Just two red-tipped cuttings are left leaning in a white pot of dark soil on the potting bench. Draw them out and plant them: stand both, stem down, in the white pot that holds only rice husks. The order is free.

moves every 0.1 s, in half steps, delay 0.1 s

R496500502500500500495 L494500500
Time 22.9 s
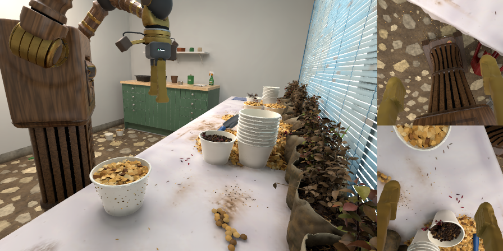C517 R480524378500600501466499594100e424421405 L463511483500600500535500406100e393428511

R505504504499496502500
R517512515497488503486
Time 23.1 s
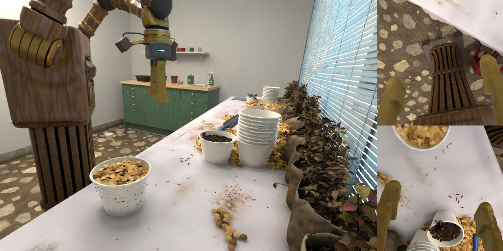C517 R480524378500600500465499594095e424422405 L462511483500600500535500406100e393428511

R536524529496478505500
R552534541495468506489
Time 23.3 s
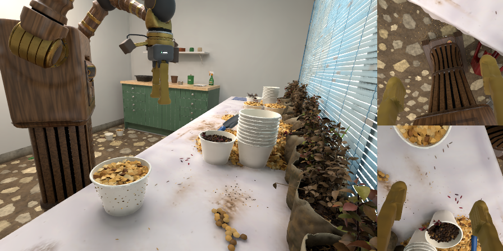C517 R483526380498600499460500592085e427423406 L462511483500600500535500406100e393428511

R561540548493462508500
R563544553492460506489
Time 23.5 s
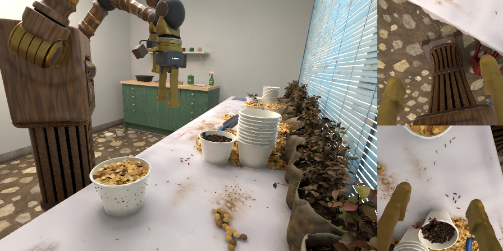C517 R489529384496600497450501586075e432427408 L463511483500600500535500406100e393428511

R564544554492460506500
R564544554492460506489
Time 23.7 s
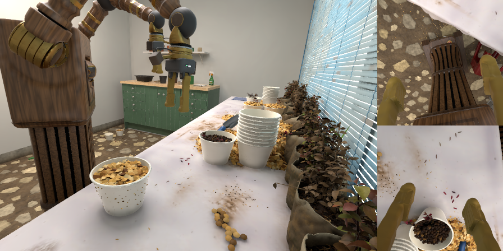C517 R495534389494600494440501580065e437431411 L463511483500600500535500406100e393428511

R566544552493460508500
R566544552493460508489
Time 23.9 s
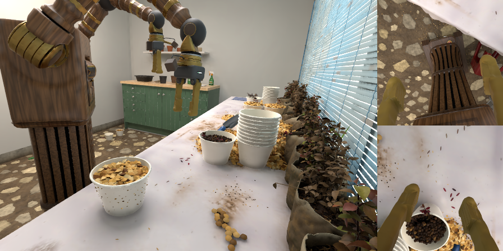C517 R501538394492599490430501571055e442437414 L462511483500600500535500406100e393428511

R566544552493460508500e572604536
R563544553492460506494
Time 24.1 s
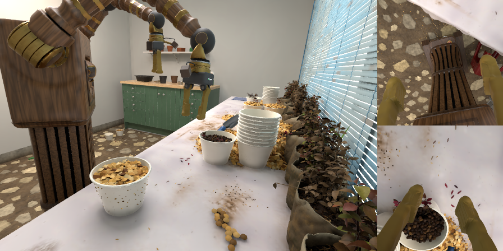C517 R508542399491599487422501562045e447443416 L463511483500600500535500406100e393428511

R554540547493464505500
R544532538496470505500
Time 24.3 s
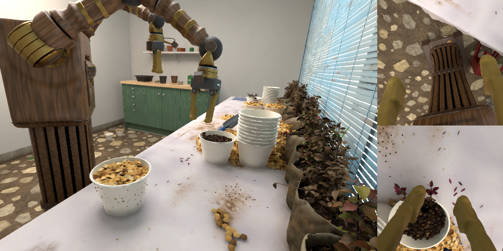C517 R513546403490598483415500553040e451450419 L463511483500600500535500406100e393428511

R527518524497482503500
R512508511
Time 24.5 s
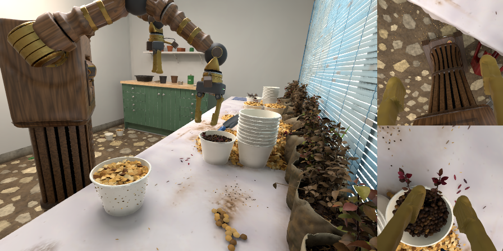C517 R517548406490598482411499546040e453454420 L463511483500600500535500406100e393428511

hold
hold
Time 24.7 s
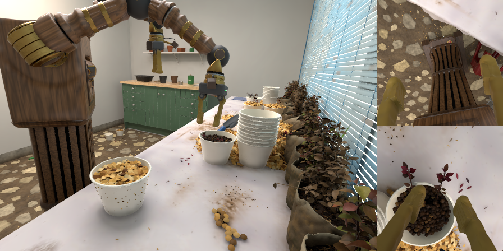C517 R517548407490598481411499546040e453455420 L463511483500600500535500406100e393428511

hold
hold
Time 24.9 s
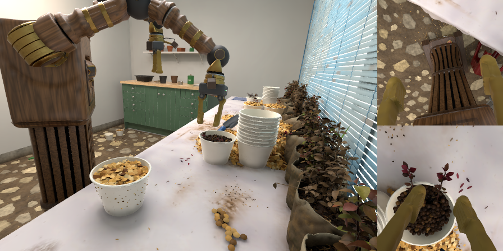C517 R517548407490598481411499546040e453455420 L462511483500600500535500406100e393428511

hold
hold
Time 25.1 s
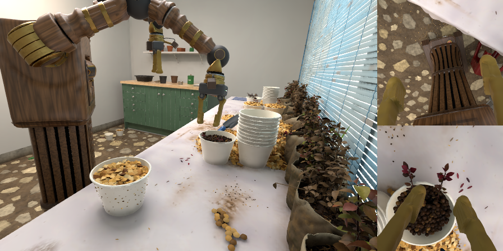C517 R517548407490598481411499546040e453455420 L463511483500600500535500406100e393428511

R491496498
hold
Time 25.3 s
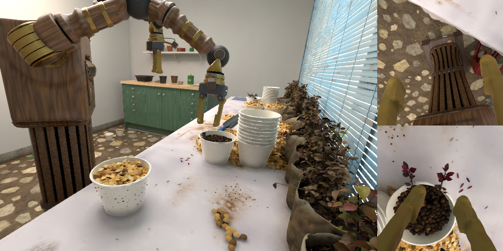C517 R517548407490598482411499546040e453455420 L463511483500600500535500406100e393428511

hold
hold
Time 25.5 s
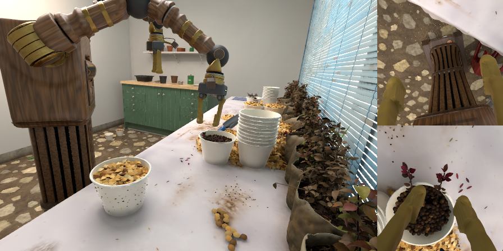C517 R517548407490598482411500546040e453454420 L462511483500600500535500406100e393428511

R494500498500498500500
R494514495
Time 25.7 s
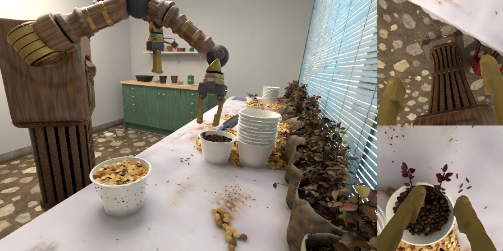C517 R517548407490598481411499545040e453454420 L463511483500600500535500406100e393428511

R491530489
R488546487
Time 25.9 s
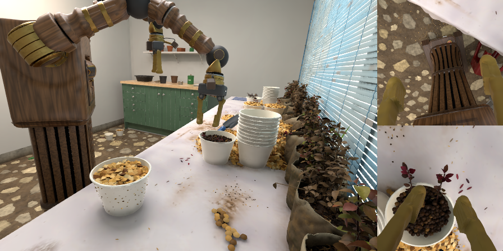C517 R517550406490598481411499545040e454455420 L462511483500600500535500406100e393428511

R489550485501498498500
R488550487
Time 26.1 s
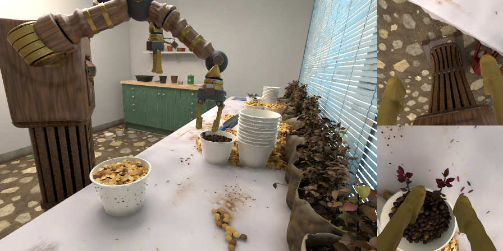C517 R516555405490598481411499545040e455457420 L463511483500600500535500406100e393428511

R489542488
R491528492
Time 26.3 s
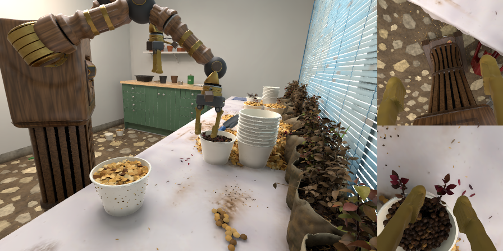C517 R516559404490598482410499544040e456459419 L462511483500600500535500406100e393428511

hold
R494502498
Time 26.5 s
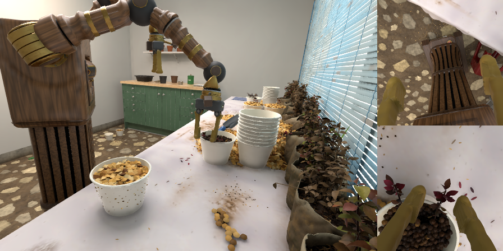C517 R515561403490598482410499544040e456460419 L463511483500600500535500406100e393428511

R494498498500500500466 L496498499
hold
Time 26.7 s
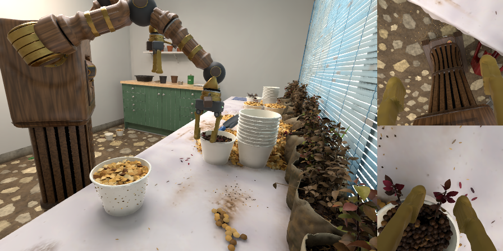C517 R515561403490598482410499544037e456460419 L462511483500600500535500406100e393428511

hold
hold
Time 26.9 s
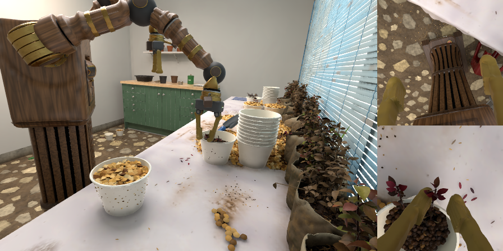C517 R515561403490598482410499544003e456460419 L463511483500600500535500406100e393428511

hold
hold
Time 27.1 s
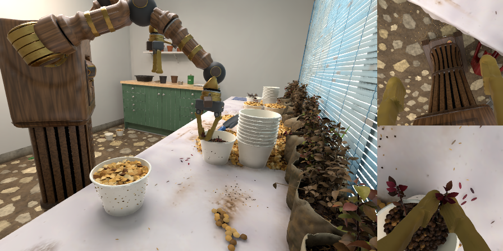C517 R515561403490598482410499544002e456460419 L463511483500600500535500406100e393428511

hold
hold
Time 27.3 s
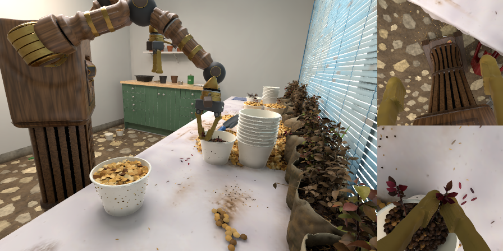C517 R515561403490598482410499544002e456460419 L463511483500600500535500406100e393428511

hold
hold
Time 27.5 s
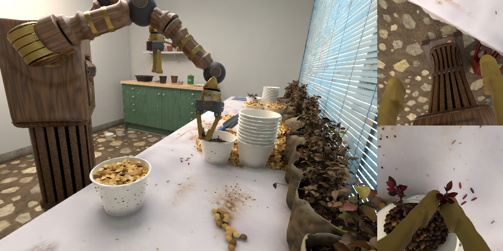C517 R515561403490598482410499544002e456460419 L463511483500600500535500406100e393428511

hold
hold
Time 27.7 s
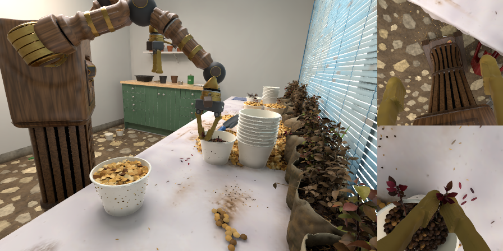C517 R515561403490598482410499544002e456460419 L463511483500600500535500406100e393428511

R489484485
R484468470
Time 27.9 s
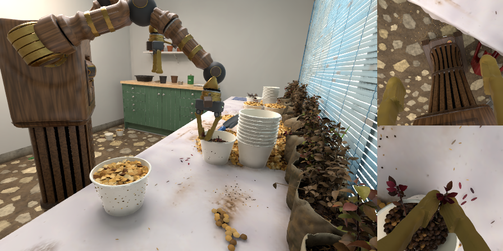C517 R515561403490598482410499544002e456460418 L463511483500600500535500406100e393428511

R477450453
R475444446
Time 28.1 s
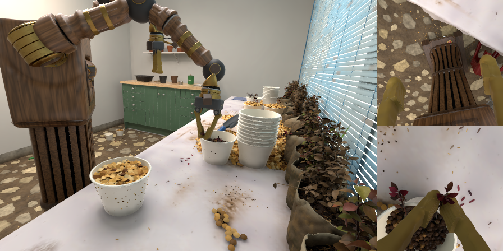C517 R514557399490598482410499544002e455456417 L463511483500600500535500406100e393428511

R472440444
R474436445497500500500
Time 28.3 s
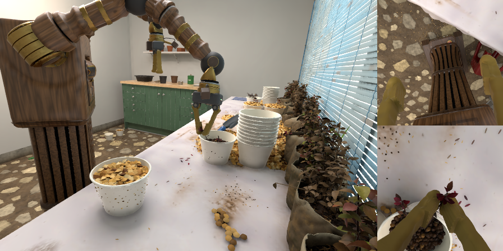C517 R512552394491598482410500544002e453451414 L462511483500600500535500406100e393428511

R473422452493498502500e492488501
R475406462485498505500e488490519
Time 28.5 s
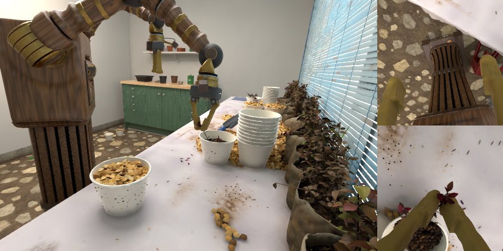C517 R510546390491598481410500544002e450446412 L463511483500600500535500406100e393428511

R473392473476498509500e485492538
R467386477468498512500e486496549
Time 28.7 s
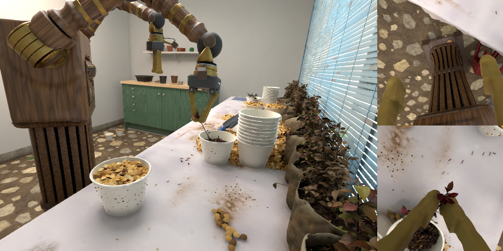C517 R508537387489596475410501543002e447443415 L463511483500600500535500406100e393428511

R445406462464498514500e485500553
R424430441460496515500
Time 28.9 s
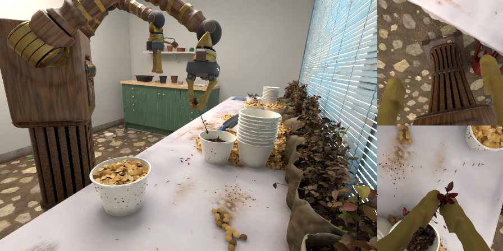C517 R504527385485592465409502542002e443439420 L463511483500600500535500406100e393428511

R406456425459496517500
R401468419457496516500
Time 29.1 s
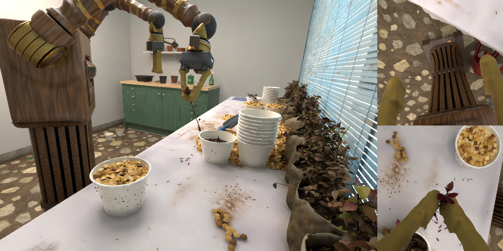C517 R496523378482587454409503541002e439437424 L462511483500600500535500406100e393428511

R397476417457496516500
R397480417457496516500
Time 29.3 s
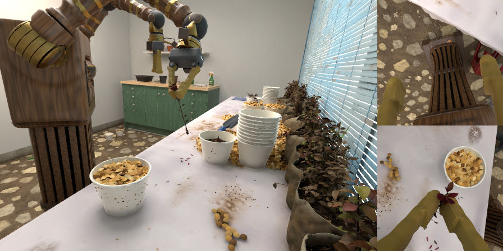C517 R488521371479579443408504539002e436437429 L463511483500600500535500406100e393428511

R397486417456496517500
R398490419457496516500e513534533
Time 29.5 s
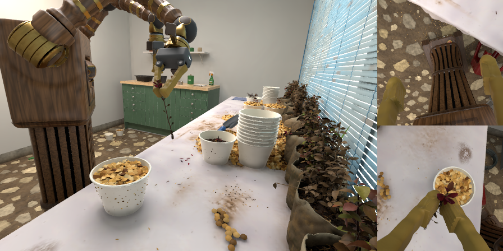C517 R479519364476570433408505538002e434438434 L462511483500600500535500406100e393428511

R404504424463496515500e521534518
R413516429468498512500e530536505
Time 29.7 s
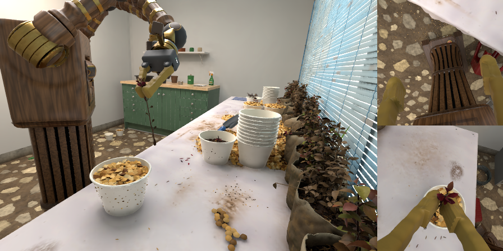C517 R471519358474560425407505536002e434439436 L463511483500600500535500406100e393428511

R430528441476498509500e538540499
R446530455485498505500
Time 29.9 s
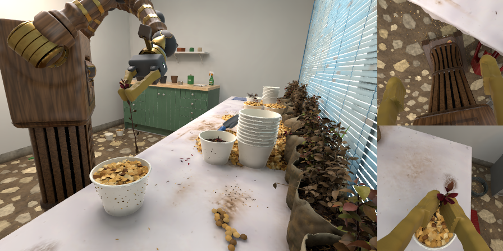C517 R464521352472553420407505536002e436441436 L462511483500600500535500406100e393429511

R467520474492498503500
hold
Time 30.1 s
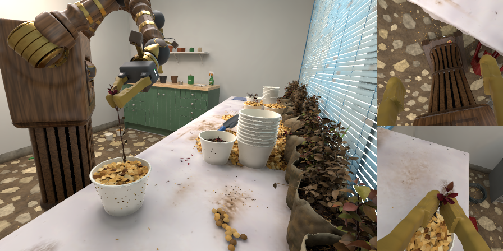C517 R461523349472550418406505535002e438443436 L463511483500600500535500406100e393428511

hold
hold
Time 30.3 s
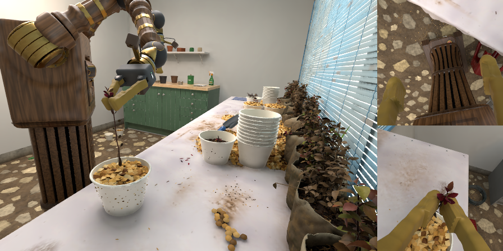C517 R460524349472550418406505535002e438444437 L463511483500600500535500406100e393428511

hold
hold
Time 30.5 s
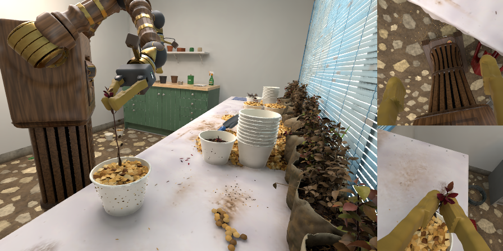C517 R460524349472550418406505535002e438444437 L463511483500600500535500406100e393428511

R498520496505500507500
R498540493507500514500
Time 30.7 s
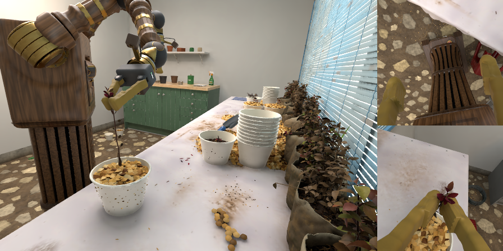C517 R460524349472550418406504535002e439444436 L462511483500600500535500406100e393428511

R498556493507500514500
R500558494505500510500
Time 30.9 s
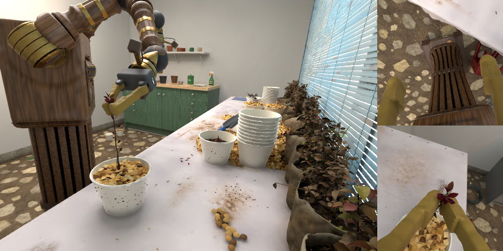C517 R460529348469550419406498535002e442446434 L463511483500600500535500406100e393428511

R497556497503500505500
R496552499
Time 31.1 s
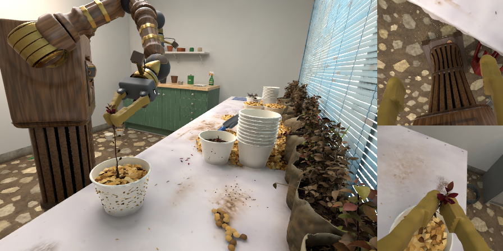C517 R460534348468551420406496535002e445450433 L463511483500600500535500406100e393428511

R496552499
R496552499
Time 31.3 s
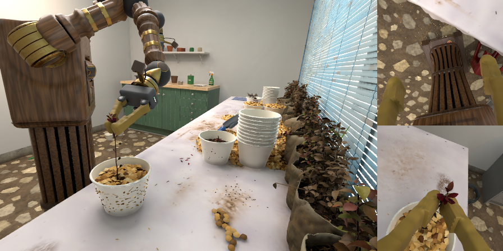C517 R460539348468551420406495535002e447453433 L463511483500600500535500406100e393428511

R498548499
R498544499
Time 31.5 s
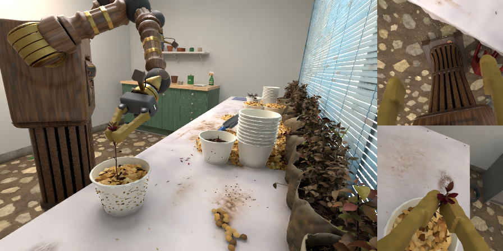C517 R460544348468551420406495535002e450457433 L463511483500600500535500406100e393428511

R497528497
R496514499
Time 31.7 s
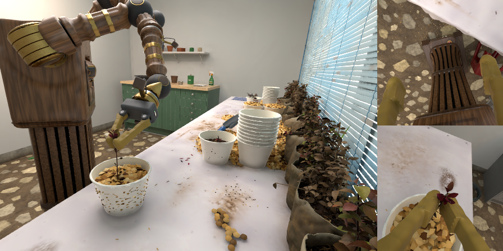C517 R460547348467551420406495535002e451460433 L463511483500600500535500406100e393428511

hold
hold
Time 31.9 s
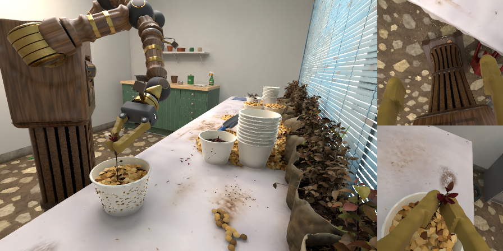C517 R460547348468551420406495535002e451460433 L463511483500600500535500406100e393428511

hold
hold
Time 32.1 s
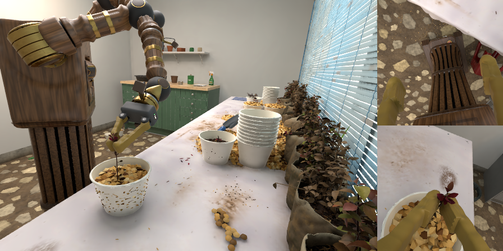C517 R460547348468551420406495535002e451460433 L463511483500600500535500406100e393428511

hold
R497498497500500500520
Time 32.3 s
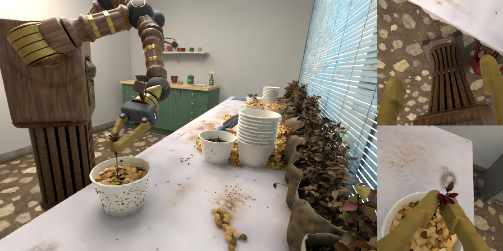C517 R460547348468551420406495535002e451460433 L463511483500600500535500406100e393428511

hold
hold
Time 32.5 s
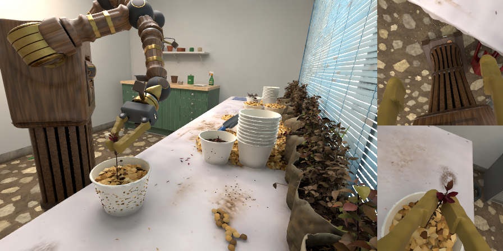C517 R460547348468551420406495535022e451460433 L463511483500600500535500406100e393428511

hold
R499494504501500498500
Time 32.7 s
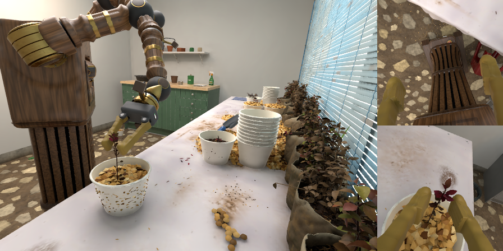C517 R460547348468551420406495535026e451460433 L463511483500600500535500406100e393428511

R506482521508498497500
R520472541515498495500
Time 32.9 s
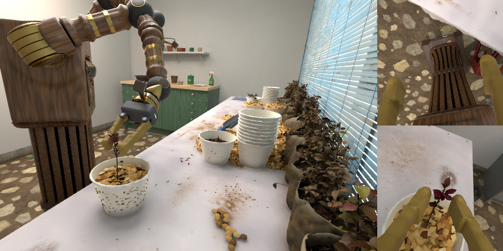C517 R461546349468552421406495535026e450458433 L463511483500600500535500406100e393428511

R541464563524498491500
R564470572528498490503
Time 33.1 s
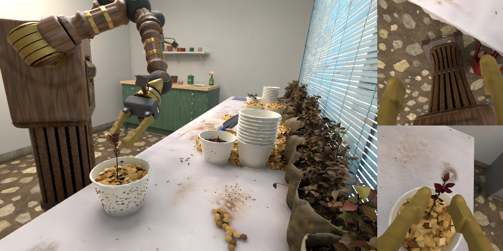C517 R464543354470558424406495534026e447452432 L462511483500600500535500406100e393428511

R584486577532496488500
R595500573532496488503
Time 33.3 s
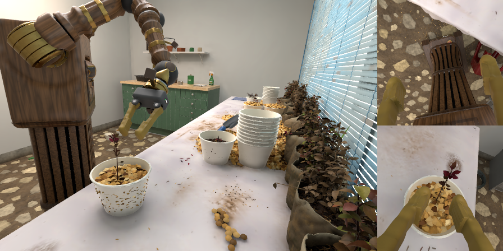C517 R471542361473565429405495532029e445446428 L462511483500600500535500406100e393428511

R600506571532496488500
R601508570532498488500
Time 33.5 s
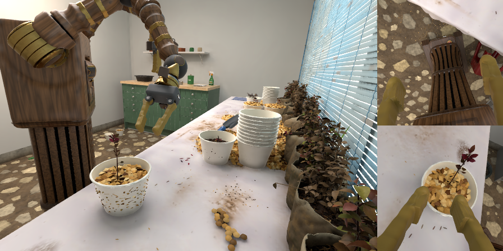C517 R480542368476573436405496531031e445444424 L463511483500600500535500406100e393428511

R601508570533496487500
R601510570533496487504
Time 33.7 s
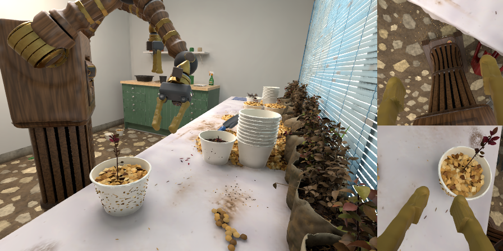C517 R490543374479579443405496529031e446444420 L463511483500600500535500406100e393428511

R600510571533496487500
R600508571532496488500
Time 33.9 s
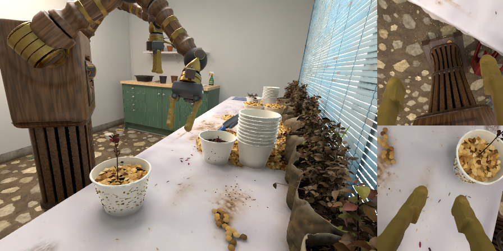C517 R499544381483585451404497528035e448445416 L463511483500600500535500406100e393428511

R600508571532496488500
R598508570533498487504
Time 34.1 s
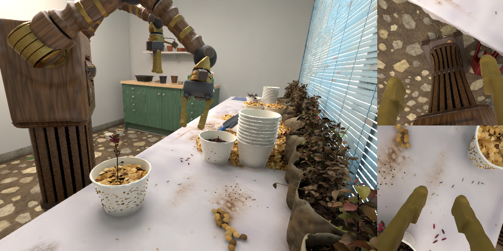C517 R508544387486590459404497527035e451448413 L463511483500600500535500406100e393428511

R595510567533498487500
R585508561529498488500
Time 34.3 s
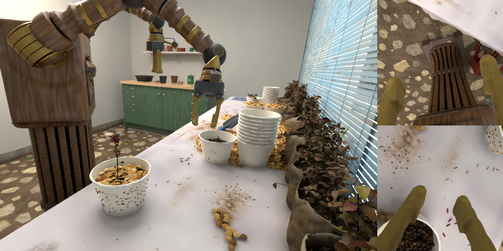C517 R517545394490594468403498526039e454452410 L463511483500600500535500406100e393428511

R566508550524496491500
R542504534517498493500
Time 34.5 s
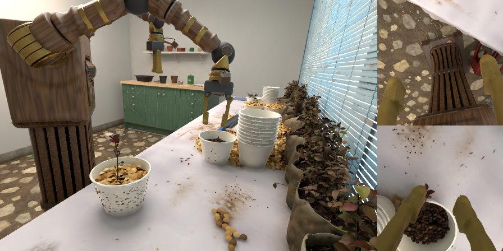C517 R525546399493597476403499525039e457457408 L463511483500600500535500406100e393428511

R520502517
hold
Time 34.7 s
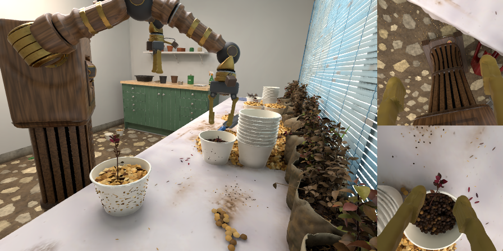C517 R528546401494598479403499525039e458459407 L463511483500600500535500406100e393428511

hold
hold
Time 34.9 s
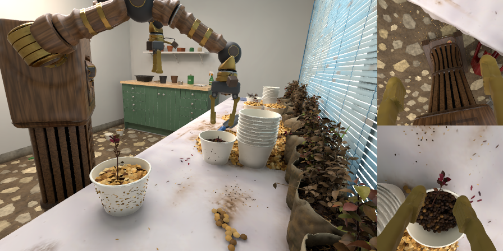C517 R528546401494598480403499525039e458459407 L463511483500600500535500406100e393428511

hold
hold
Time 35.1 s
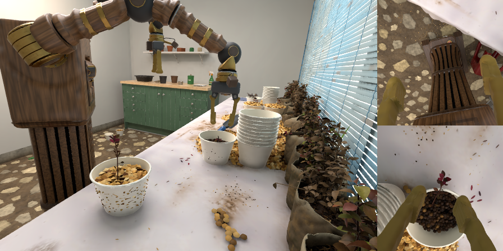C517 R528546401494598480403499525039e458459407 L463511483500600500535500406100e393428511

hold
hold
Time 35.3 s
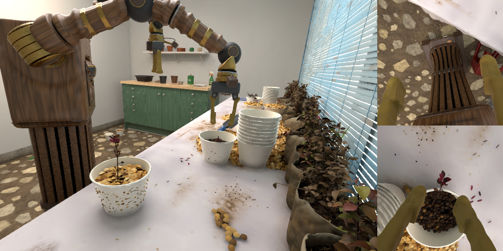C517 R528546401494598480403500525039e458459407 L463511483500600500535500406100e393428511

hold
hold
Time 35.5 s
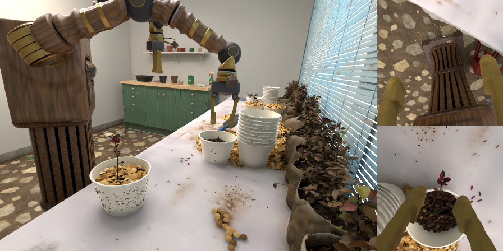C517 R528546401494598480403500525039e458459407 L463511483500600500535500406100e393428511

hold
hold
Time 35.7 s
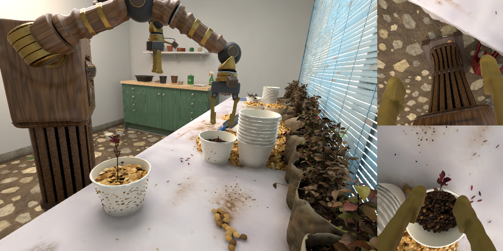C517 R528546401494598480403500525039e458459407 L463511483500600500535500406100e393428511

hold
hold
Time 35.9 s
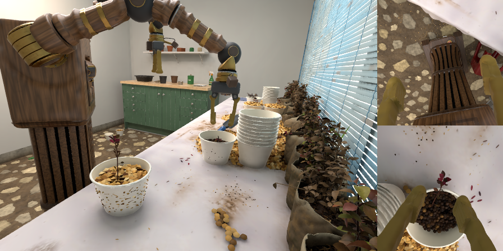C517 R528546401494598480403500525039e458459407 L463511483500600500535500406100e393428511

hold
hold
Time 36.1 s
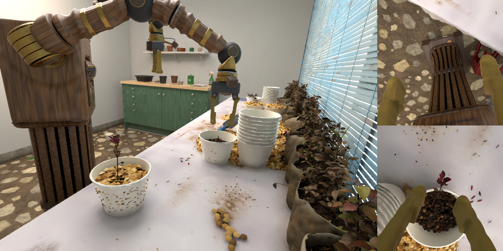C517 R528546401494598480403500525039e458459407 L463511483500600500535500406100e393428511

hold
hold
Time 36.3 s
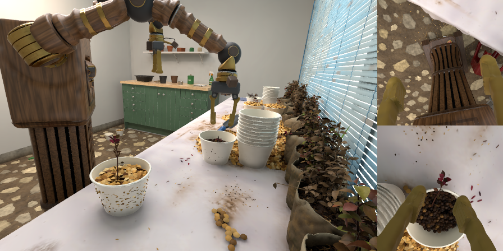C517 R528546401494598480403500525039e458459407 L463511483500600500535500406100e393428511

hold
hold
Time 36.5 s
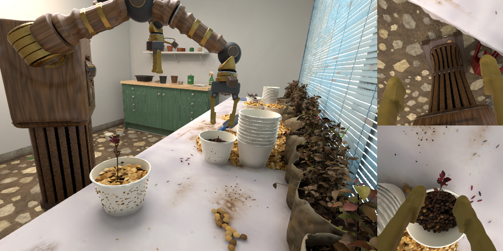C517 R528546401494598480403500525039e458459407 L463511483500600500535500406100e393428511

hold
hold
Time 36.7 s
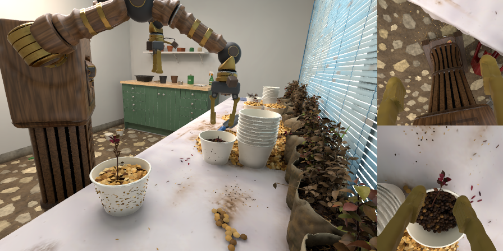C517 R528546401494598480403500525039e458459407 L463511483500600500535500406100e393428511

hold
hold
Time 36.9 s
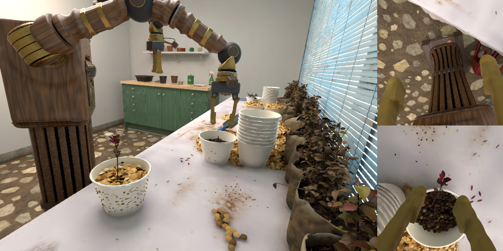C517 R528546401494598480403500525039e458459407 L463511483500600500535500406100e393428511

R491518495500496500500
R488536492501494498500
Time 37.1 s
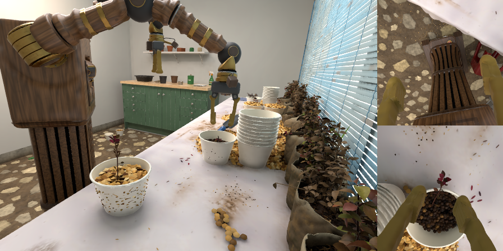C517 R528547401495598480403500524039e458460407 L463511483500600500535500406100e393428511

R486554488500490500500
R486558488500490500500
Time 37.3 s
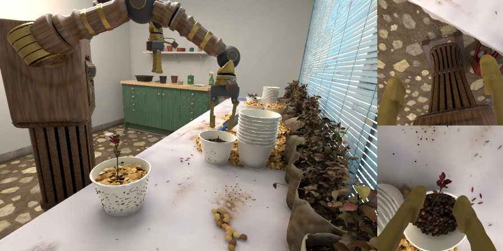C517 R527552400495598480402500522039e459461407 L463511483500600500535500406100e393428511

R486558488500490500500
R488550489501492498500
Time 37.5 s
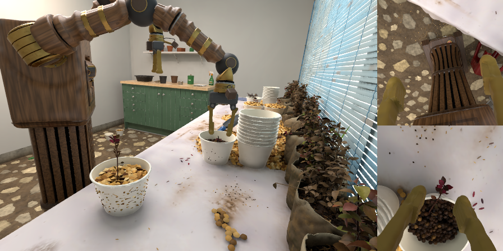C517 R527557399495598480402499519039e460464406 L463511483500600500535500406100e393428511

R491532492500494497500
hold
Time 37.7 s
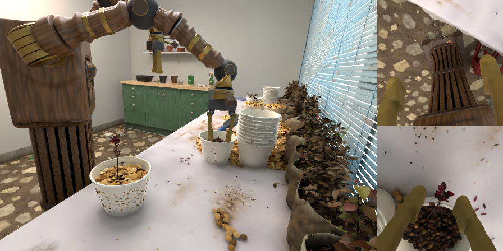C517 R526561399496598480401500516039e460465406 L463511483500600500535500406100e393428511

hold
R493496499500500500467
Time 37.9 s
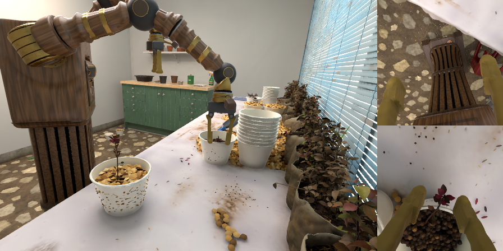C517 R526562398497598479401500516039e460465406 L463511483500600500535500406100e393428511

hold
hold
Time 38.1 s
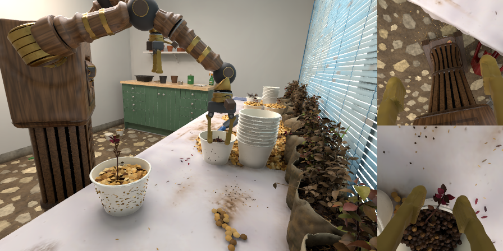C517 R526562398496598480401500516026e460465406 L463511483500600500535500406100e393428511

hold
hold
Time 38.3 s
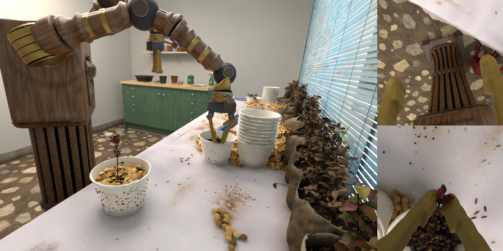C517 R526561398496598480401500516003e460465406 L463511483500600500535500406100e393428511

hold
hold
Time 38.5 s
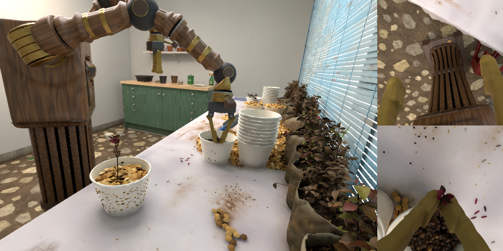C517 R526561398496598480401500516002e460465406 L463511483500600500535500406100e393428511

hold
hold
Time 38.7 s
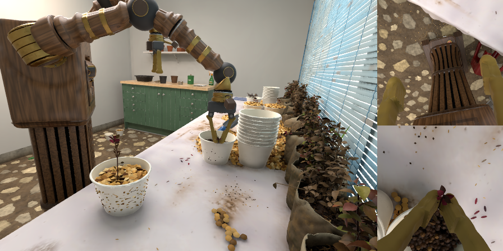C517 R526561398496598480401500516002e460465406 L463511483500600500535500406100e393428511

hold
hold
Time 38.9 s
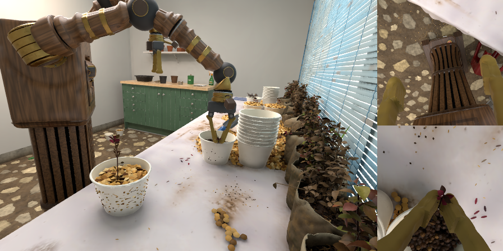C517 R526561398496598480401500516002e460465406 L463511483500600500535500406100e393428511

R490484484
R485468468
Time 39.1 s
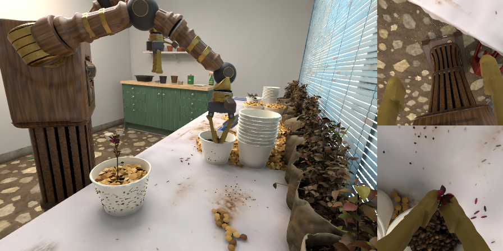C517 R526561398496598480401499516002e460465406 L463511483500600500535500406100e393428511

R481452452
R477444445
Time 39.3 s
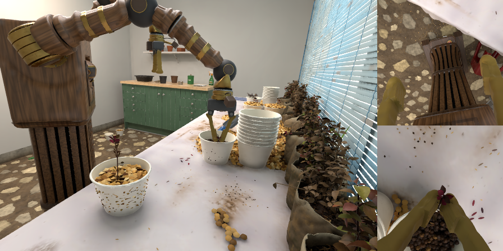C517 R525557394496598480401500516002e459461403 L463511483500600500535500406100e393428511

R476438442
R476434442497500500500
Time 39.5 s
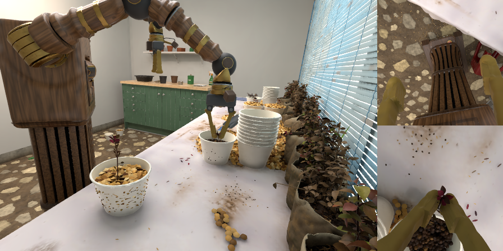C517 R523552389497598480401500516003e457456400 L463511483500600500535500406100e393428511

R476422452492500503500
R474406463485502505500
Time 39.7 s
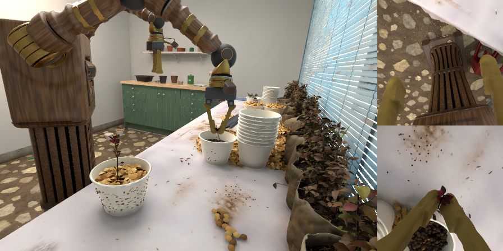C517 R522546384496598479401500516003e454452398 L463511483500600500535500406100e393428511

R466392478476504509500
R455386485470506513500
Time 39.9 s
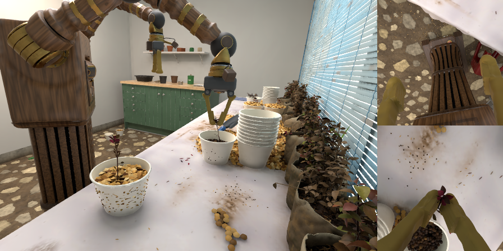C517 R520537382494596473401499517003e451447399 L463511483500600500535500406100e393428511

R433406476463506515500e490488566
R413430463460508515500e487488569
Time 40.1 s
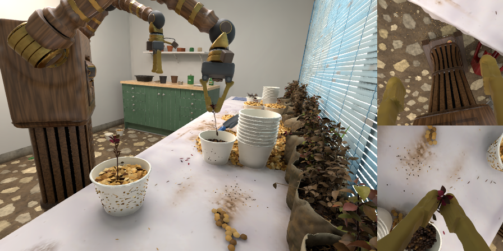C517 R515528381489593464402496519003e448443404 L463511483500600500535500406100e393428511

R396454451459508517500
R387466446459508517500
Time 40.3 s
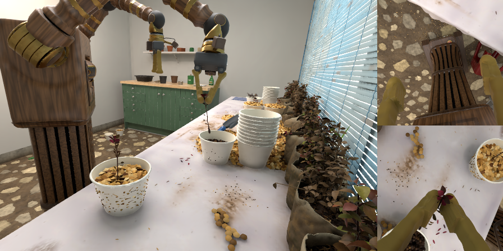C517 R507523377484587453403494522003e444438409 L463511483500600500535500406100e393428511

R386476445457508518500
R386482445457508518500
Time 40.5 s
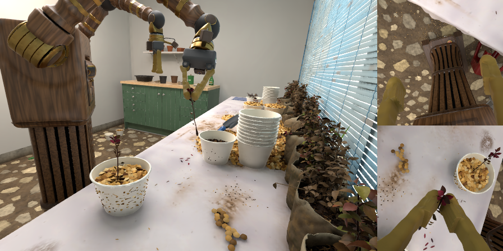C517 R497521372479579443403492525003e441436414 L463511483500600500535500406100e393428511

R387486446457508518500
R389490445459508517500
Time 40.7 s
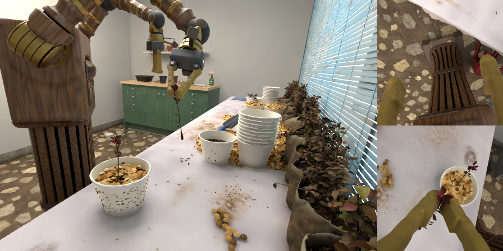C517 R487520367474570434405491528003e439435420 L463511483500600500535500406100e393428511

R393504446463506515500
R402516448467506513500
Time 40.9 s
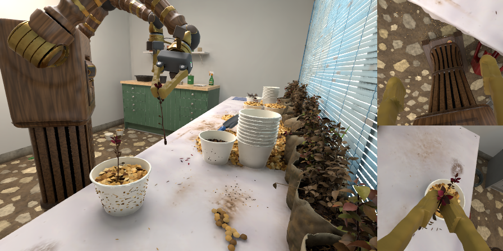C517 R478519363469561427406490532003e438436425 L462511483500600500535500406100e393428511

R421526457475504510500
R440526466483504507500
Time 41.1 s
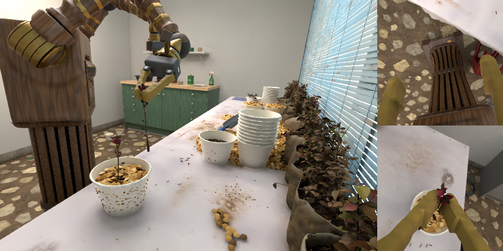C517 R470522359466553422406490534003e438439429 L462511483500600500535500406100e393428511

R463518478
R481508488
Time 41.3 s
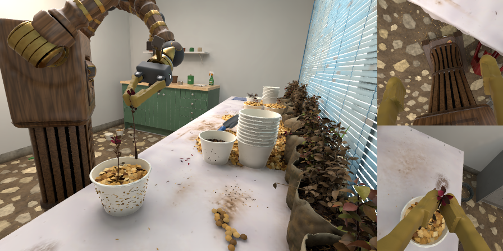C517 R467524356465550421407489535003e440441430 L463511483500600500535500406100e393428511

hold
hold
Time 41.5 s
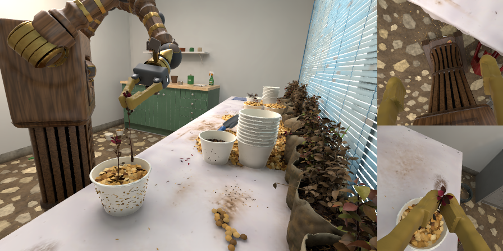C517 R466524356464550421407489535003e440441430 L462511483500600500535500406100e393428511

hold
hold
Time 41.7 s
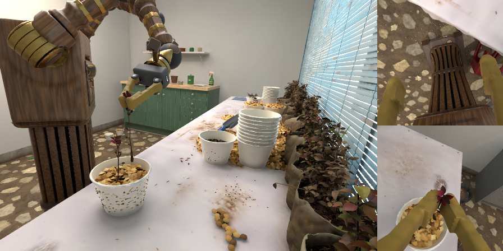C517 R466524356464550421407489535003e440441430 L463511483500600500535500406100e393428511

hold
hold
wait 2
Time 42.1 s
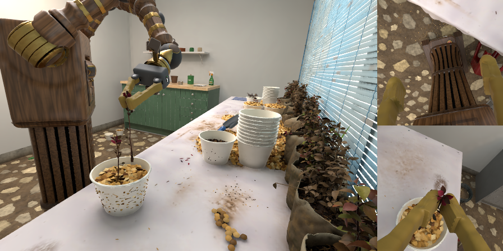C517 R466524356464550421407489535003e440441430 L463511483500600500535500406100e393428511

hold
hold
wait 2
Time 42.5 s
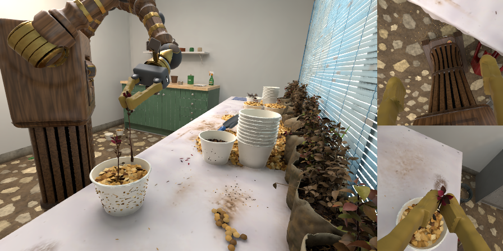C517 R466524356464550421407489535003e440441430 L463511483500600500535500406100e393428511

hold
R497518497499498502500
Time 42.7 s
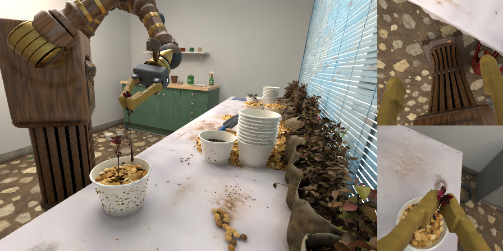C517 R466524356464550421407489535003e440441430 L463511483500600500535500406100e393428511

R497538497
R496552499
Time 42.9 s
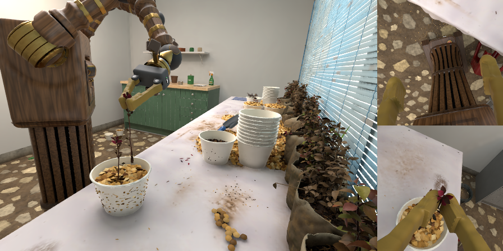C517 R466527356465550421407489535003e441443430 L462511483500600500535500406100e393428511

R497554500499500502500
R496552499
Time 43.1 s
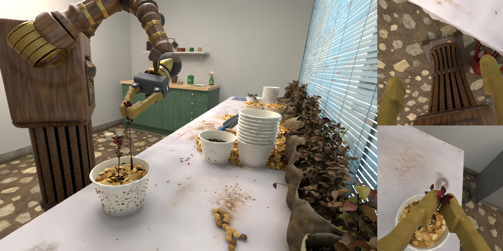C517 R466532356464549421407489535003e444446431 L463511483500600500535500406100e393428511

R496550499
R497550497
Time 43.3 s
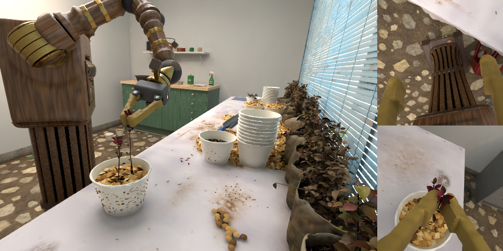C517 R466536356464549420407488535003e446450431 L463511483500600500535500406100e393428511

R498550499
R496548499
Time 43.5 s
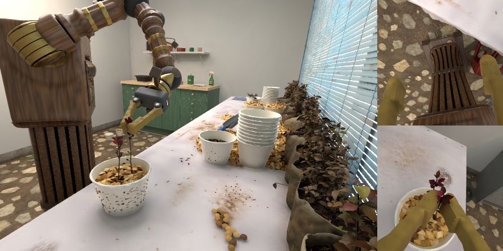C517 R466541356464549420407488535003e449453431 L463511483500600500535500406100e393428511

R496542499
R498526499
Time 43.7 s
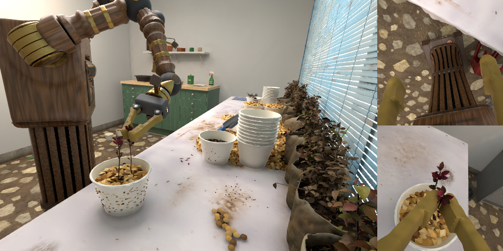C517 R466545356464549420407488535003e450457431 L463511483500600500535500406100e393428511

R498512499
hold
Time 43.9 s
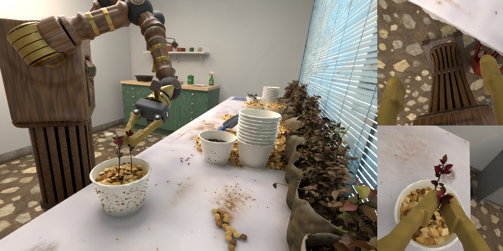C517 R466547356464549420407488535003e451458431 L463511483500600500535500406100e393428511

hold
hold
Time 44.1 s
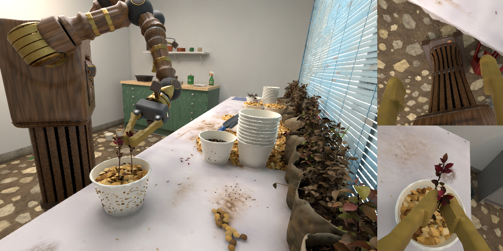C517 R466547356464549420407488535003e451458431 L462511483500600500535500406100e393428511

hold
R497498497500500500520
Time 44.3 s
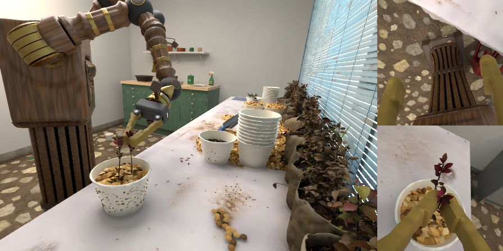C517 R466547356464549420407488535003e451458431 L463511483500600500535500406100e393428511

hold
hold
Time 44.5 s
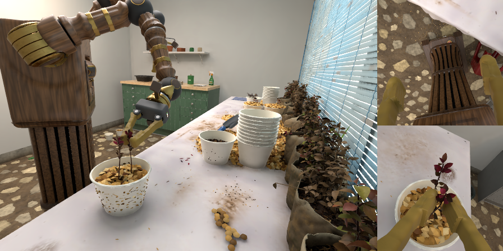C517 R466547356464549421407488535025e451458431 L463511483500600500535500406100e393428511

hold
R496498499
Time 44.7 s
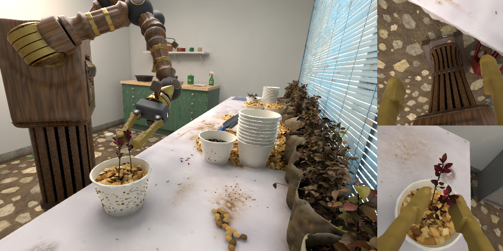C517 R466547356464549421407488535026e451458431 L463511483500600500535500406100e393428511

R502488513505500497500
R509474529512500495506
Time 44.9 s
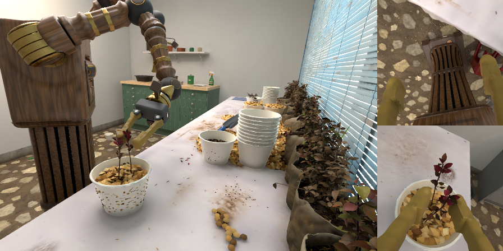C517 R466546356464550421407488535026e451457431 L463511483500600500535500406100e393428511

R517452544523502489500
R520432553532502485517
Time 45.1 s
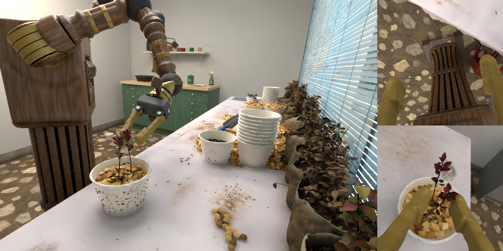C517 R468543360465555424407489534032e448451430 L463511483500600500535500406100e393428511

R519416548538502480500
R515410540540502479508
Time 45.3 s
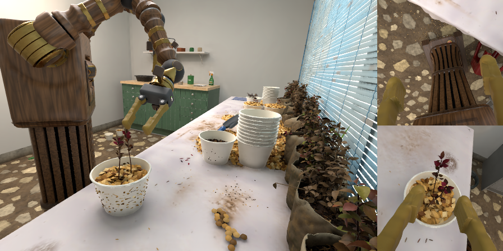C517 R470536365468565431406490534044e442441426 L463511483500600500535500406100e393428511

R509418529537502482500
R506432521530502487500
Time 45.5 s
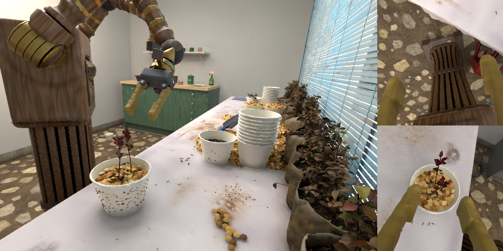C517 R471528368472575440406492533050e434431420 L462511483500600500535500406100e393428511

R504456511518502492500
R502478504
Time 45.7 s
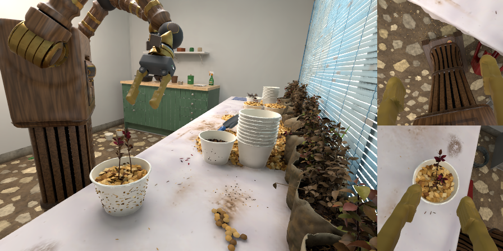C517 R472524370475580445406493533050e429426415 L462511483500600500535500406100e393428511

hold
R497498500500500500500
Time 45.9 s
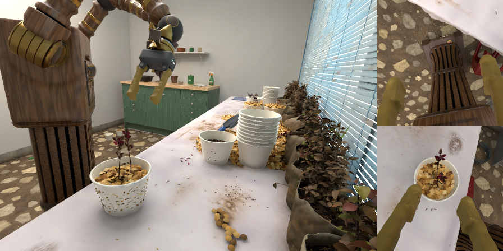C517 R472523370475580446406493533050e429426415 L463511483500600500535500406100e393428511

hold
hold
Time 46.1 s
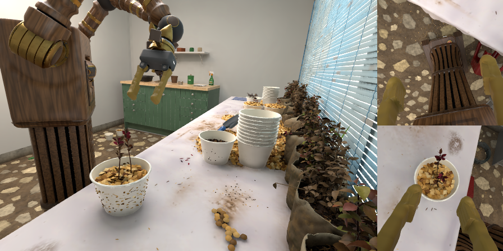C517 R472523370475580446406493533050e429426415 L463511483500600500535500406100e393428511

hold
hold
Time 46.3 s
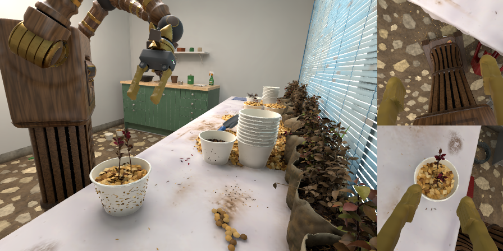C517 R472523370475580446406493533050e429426415 L462511483500600500535500406100e393428511

hold
hold
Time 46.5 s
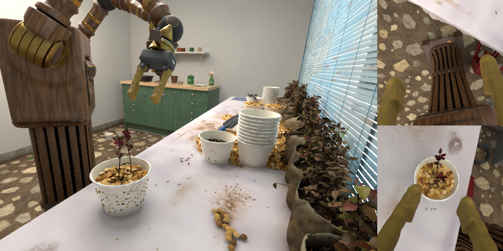C517 R472523370475580446406493533050e429426415 L463511483500600500535500406100e393428511

hold
hold
hold
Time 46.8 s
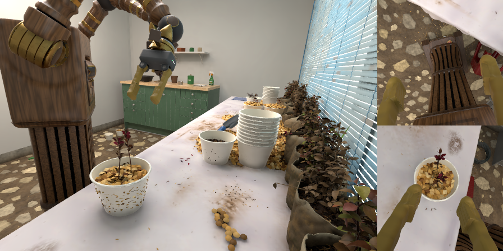C517 R472523370475580446406493533050e429426415 L463511483500600500535500406100e393428511

hold
hold
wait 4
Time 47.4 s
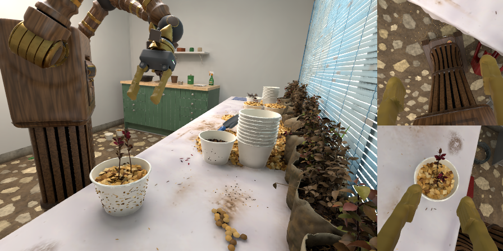C517 R472523370475580446406493533050e429426415 L463511483500600500535500406100e393428511

hold
hold
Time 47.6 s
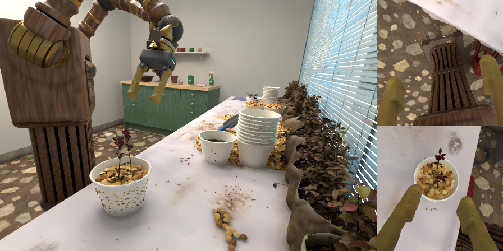C517 R472523370475580446406493533050e429426415 L463511483500600500535500406100e393428511

hold
hold
hold
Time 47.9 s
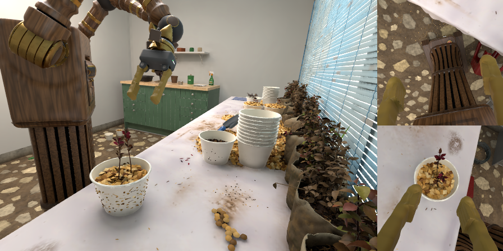C517 R472523370475580446406493533050e429426415 L463511483500600500535500406100e393428511

hold
hold
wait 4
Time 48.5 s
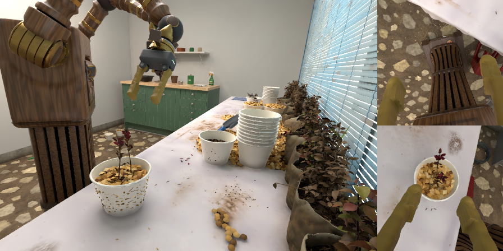C517 R472523370475580446406493533050e429426415 L463511483500600500535500406100e393428511

hold
hold
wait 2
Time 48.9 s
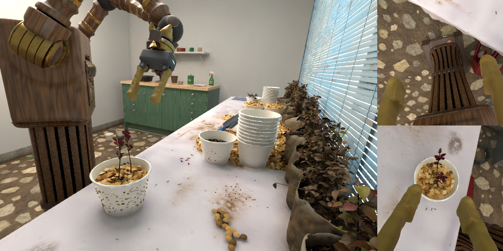C517 R472523370475580446406493533050e429426415 L463511483500600500535500406100e393428511

hold
hold
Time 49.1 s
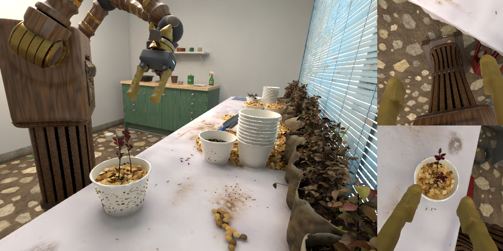C517 R472523370475580446406493533050e429426415 L463511483500600500535500406100e393428511

hold
hold
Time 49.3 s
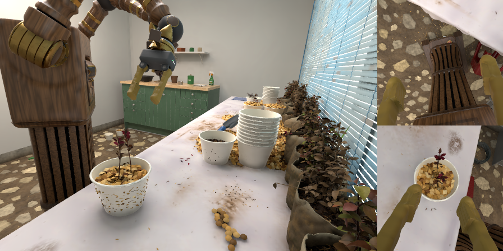C517 R472523370475580446406493533050e429426415 L463511483500600500535500406100e393428511

hold
hold
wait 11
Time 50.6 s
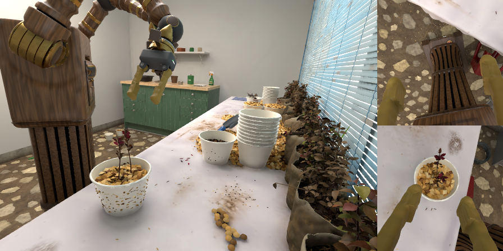C517 R472523370475580446406493533050e429426415 L463511483500600500535500406100e393428511

hold
hold
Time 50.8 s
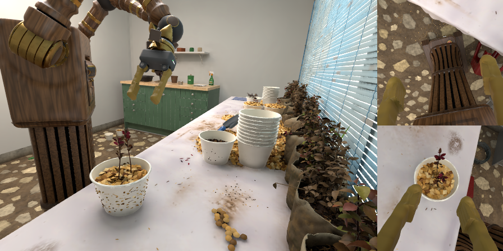C517 R472523370475580446406493533050e429426415 L463511483500600500535500406100e393428511

hold
hold
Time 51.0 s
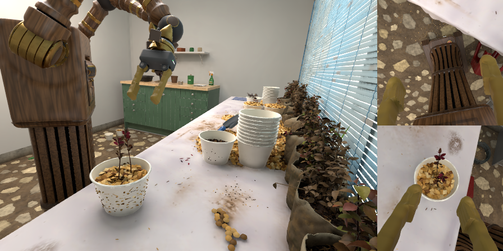C517 R472523370475580446406493533050e429426415 L463511483500600500535500406100e393428511

hold
hold
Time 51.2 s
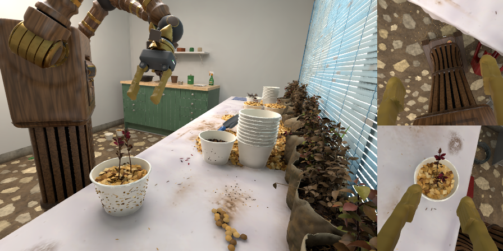C517 R472523370475580446406493533050e429426415 L463511483500600500535500406100e393428511

hold
hold
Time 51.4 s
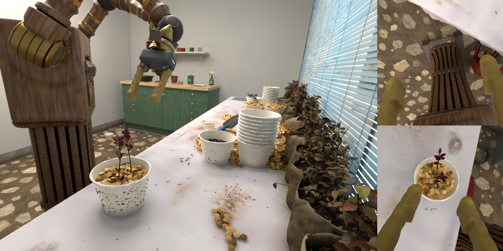C517 R472523370475580446406493533050e429426415 L463511483500600500535500406100e393428511

hold
hold
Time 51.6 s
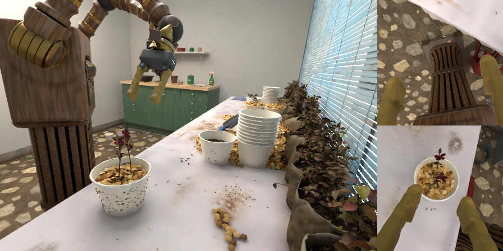C517 R472523370475580446406493533050e429426415 L463511483500600500535500406100e393428511

hold
hold
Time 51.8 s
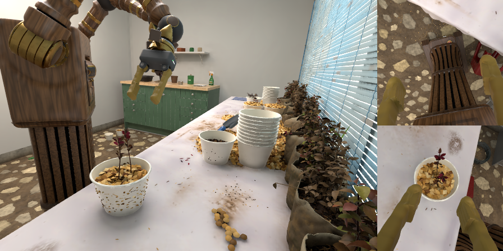C517 R472523370475580446406493533050e429426415 L463511483500600500535500406100e393428511

hold
hold
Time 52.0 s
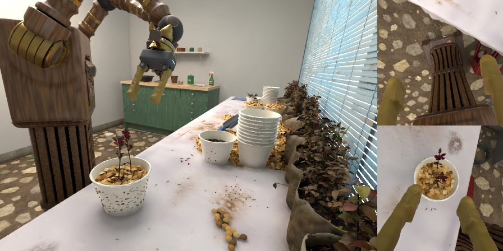C517 R472523370475580446406493533050e429426415 L463511483500600500535500406100e393428511

hold
hold
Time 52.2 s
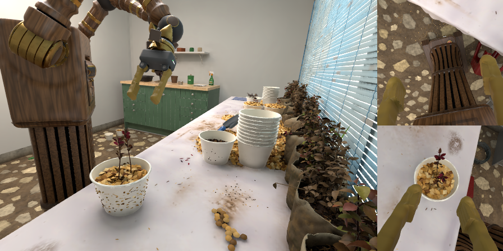C517 R472523370475580446406493533050e429426415 L463511483500600500535500406100e393428511

hold
hold
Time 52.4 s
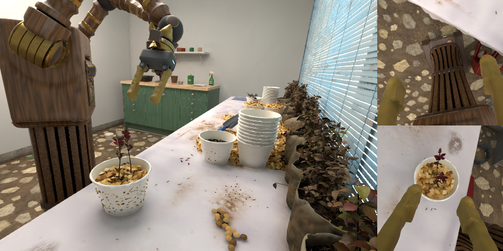C517 R472523370475580446406493533050e429426415 L463511483500600500535500406100e393428511

hold
hold
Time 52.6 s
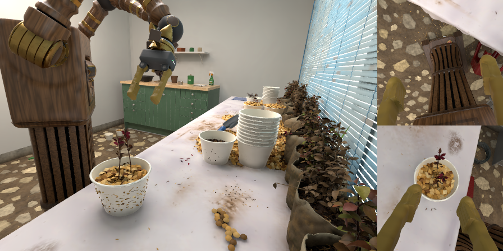C517 R472523370475580446406493533050e429426415 L463511483500600500535500406100e393428511

hold
hold
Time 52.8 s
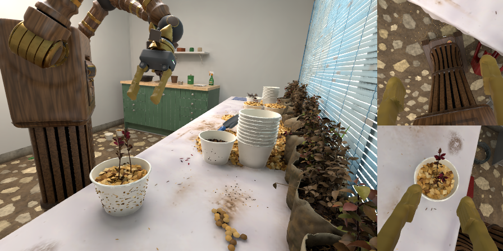C517 R472523370475580446406493533050e429426415 L463511483500600500535500406100e393428511

hold
hold
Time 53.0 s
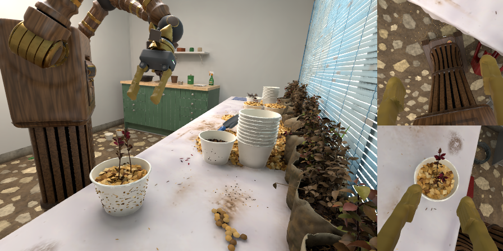C517 R472523370475580446406493533050e429426415 L463511483500600500535500406100e393428511

hold
hold
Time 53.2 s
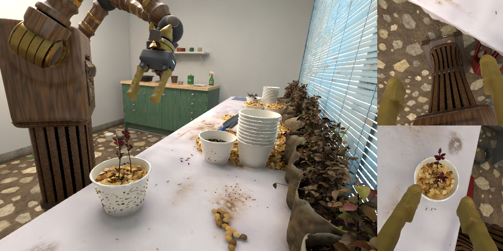C517 R472523370475580446406493533050e429426415 L463511483500600500535500406100e393428511

hold
hold
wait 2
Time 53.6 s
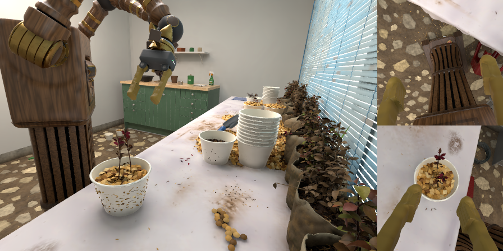C517 R472523370475580446406493533050e429426415 L463511483500600500535500406100e393428511

done
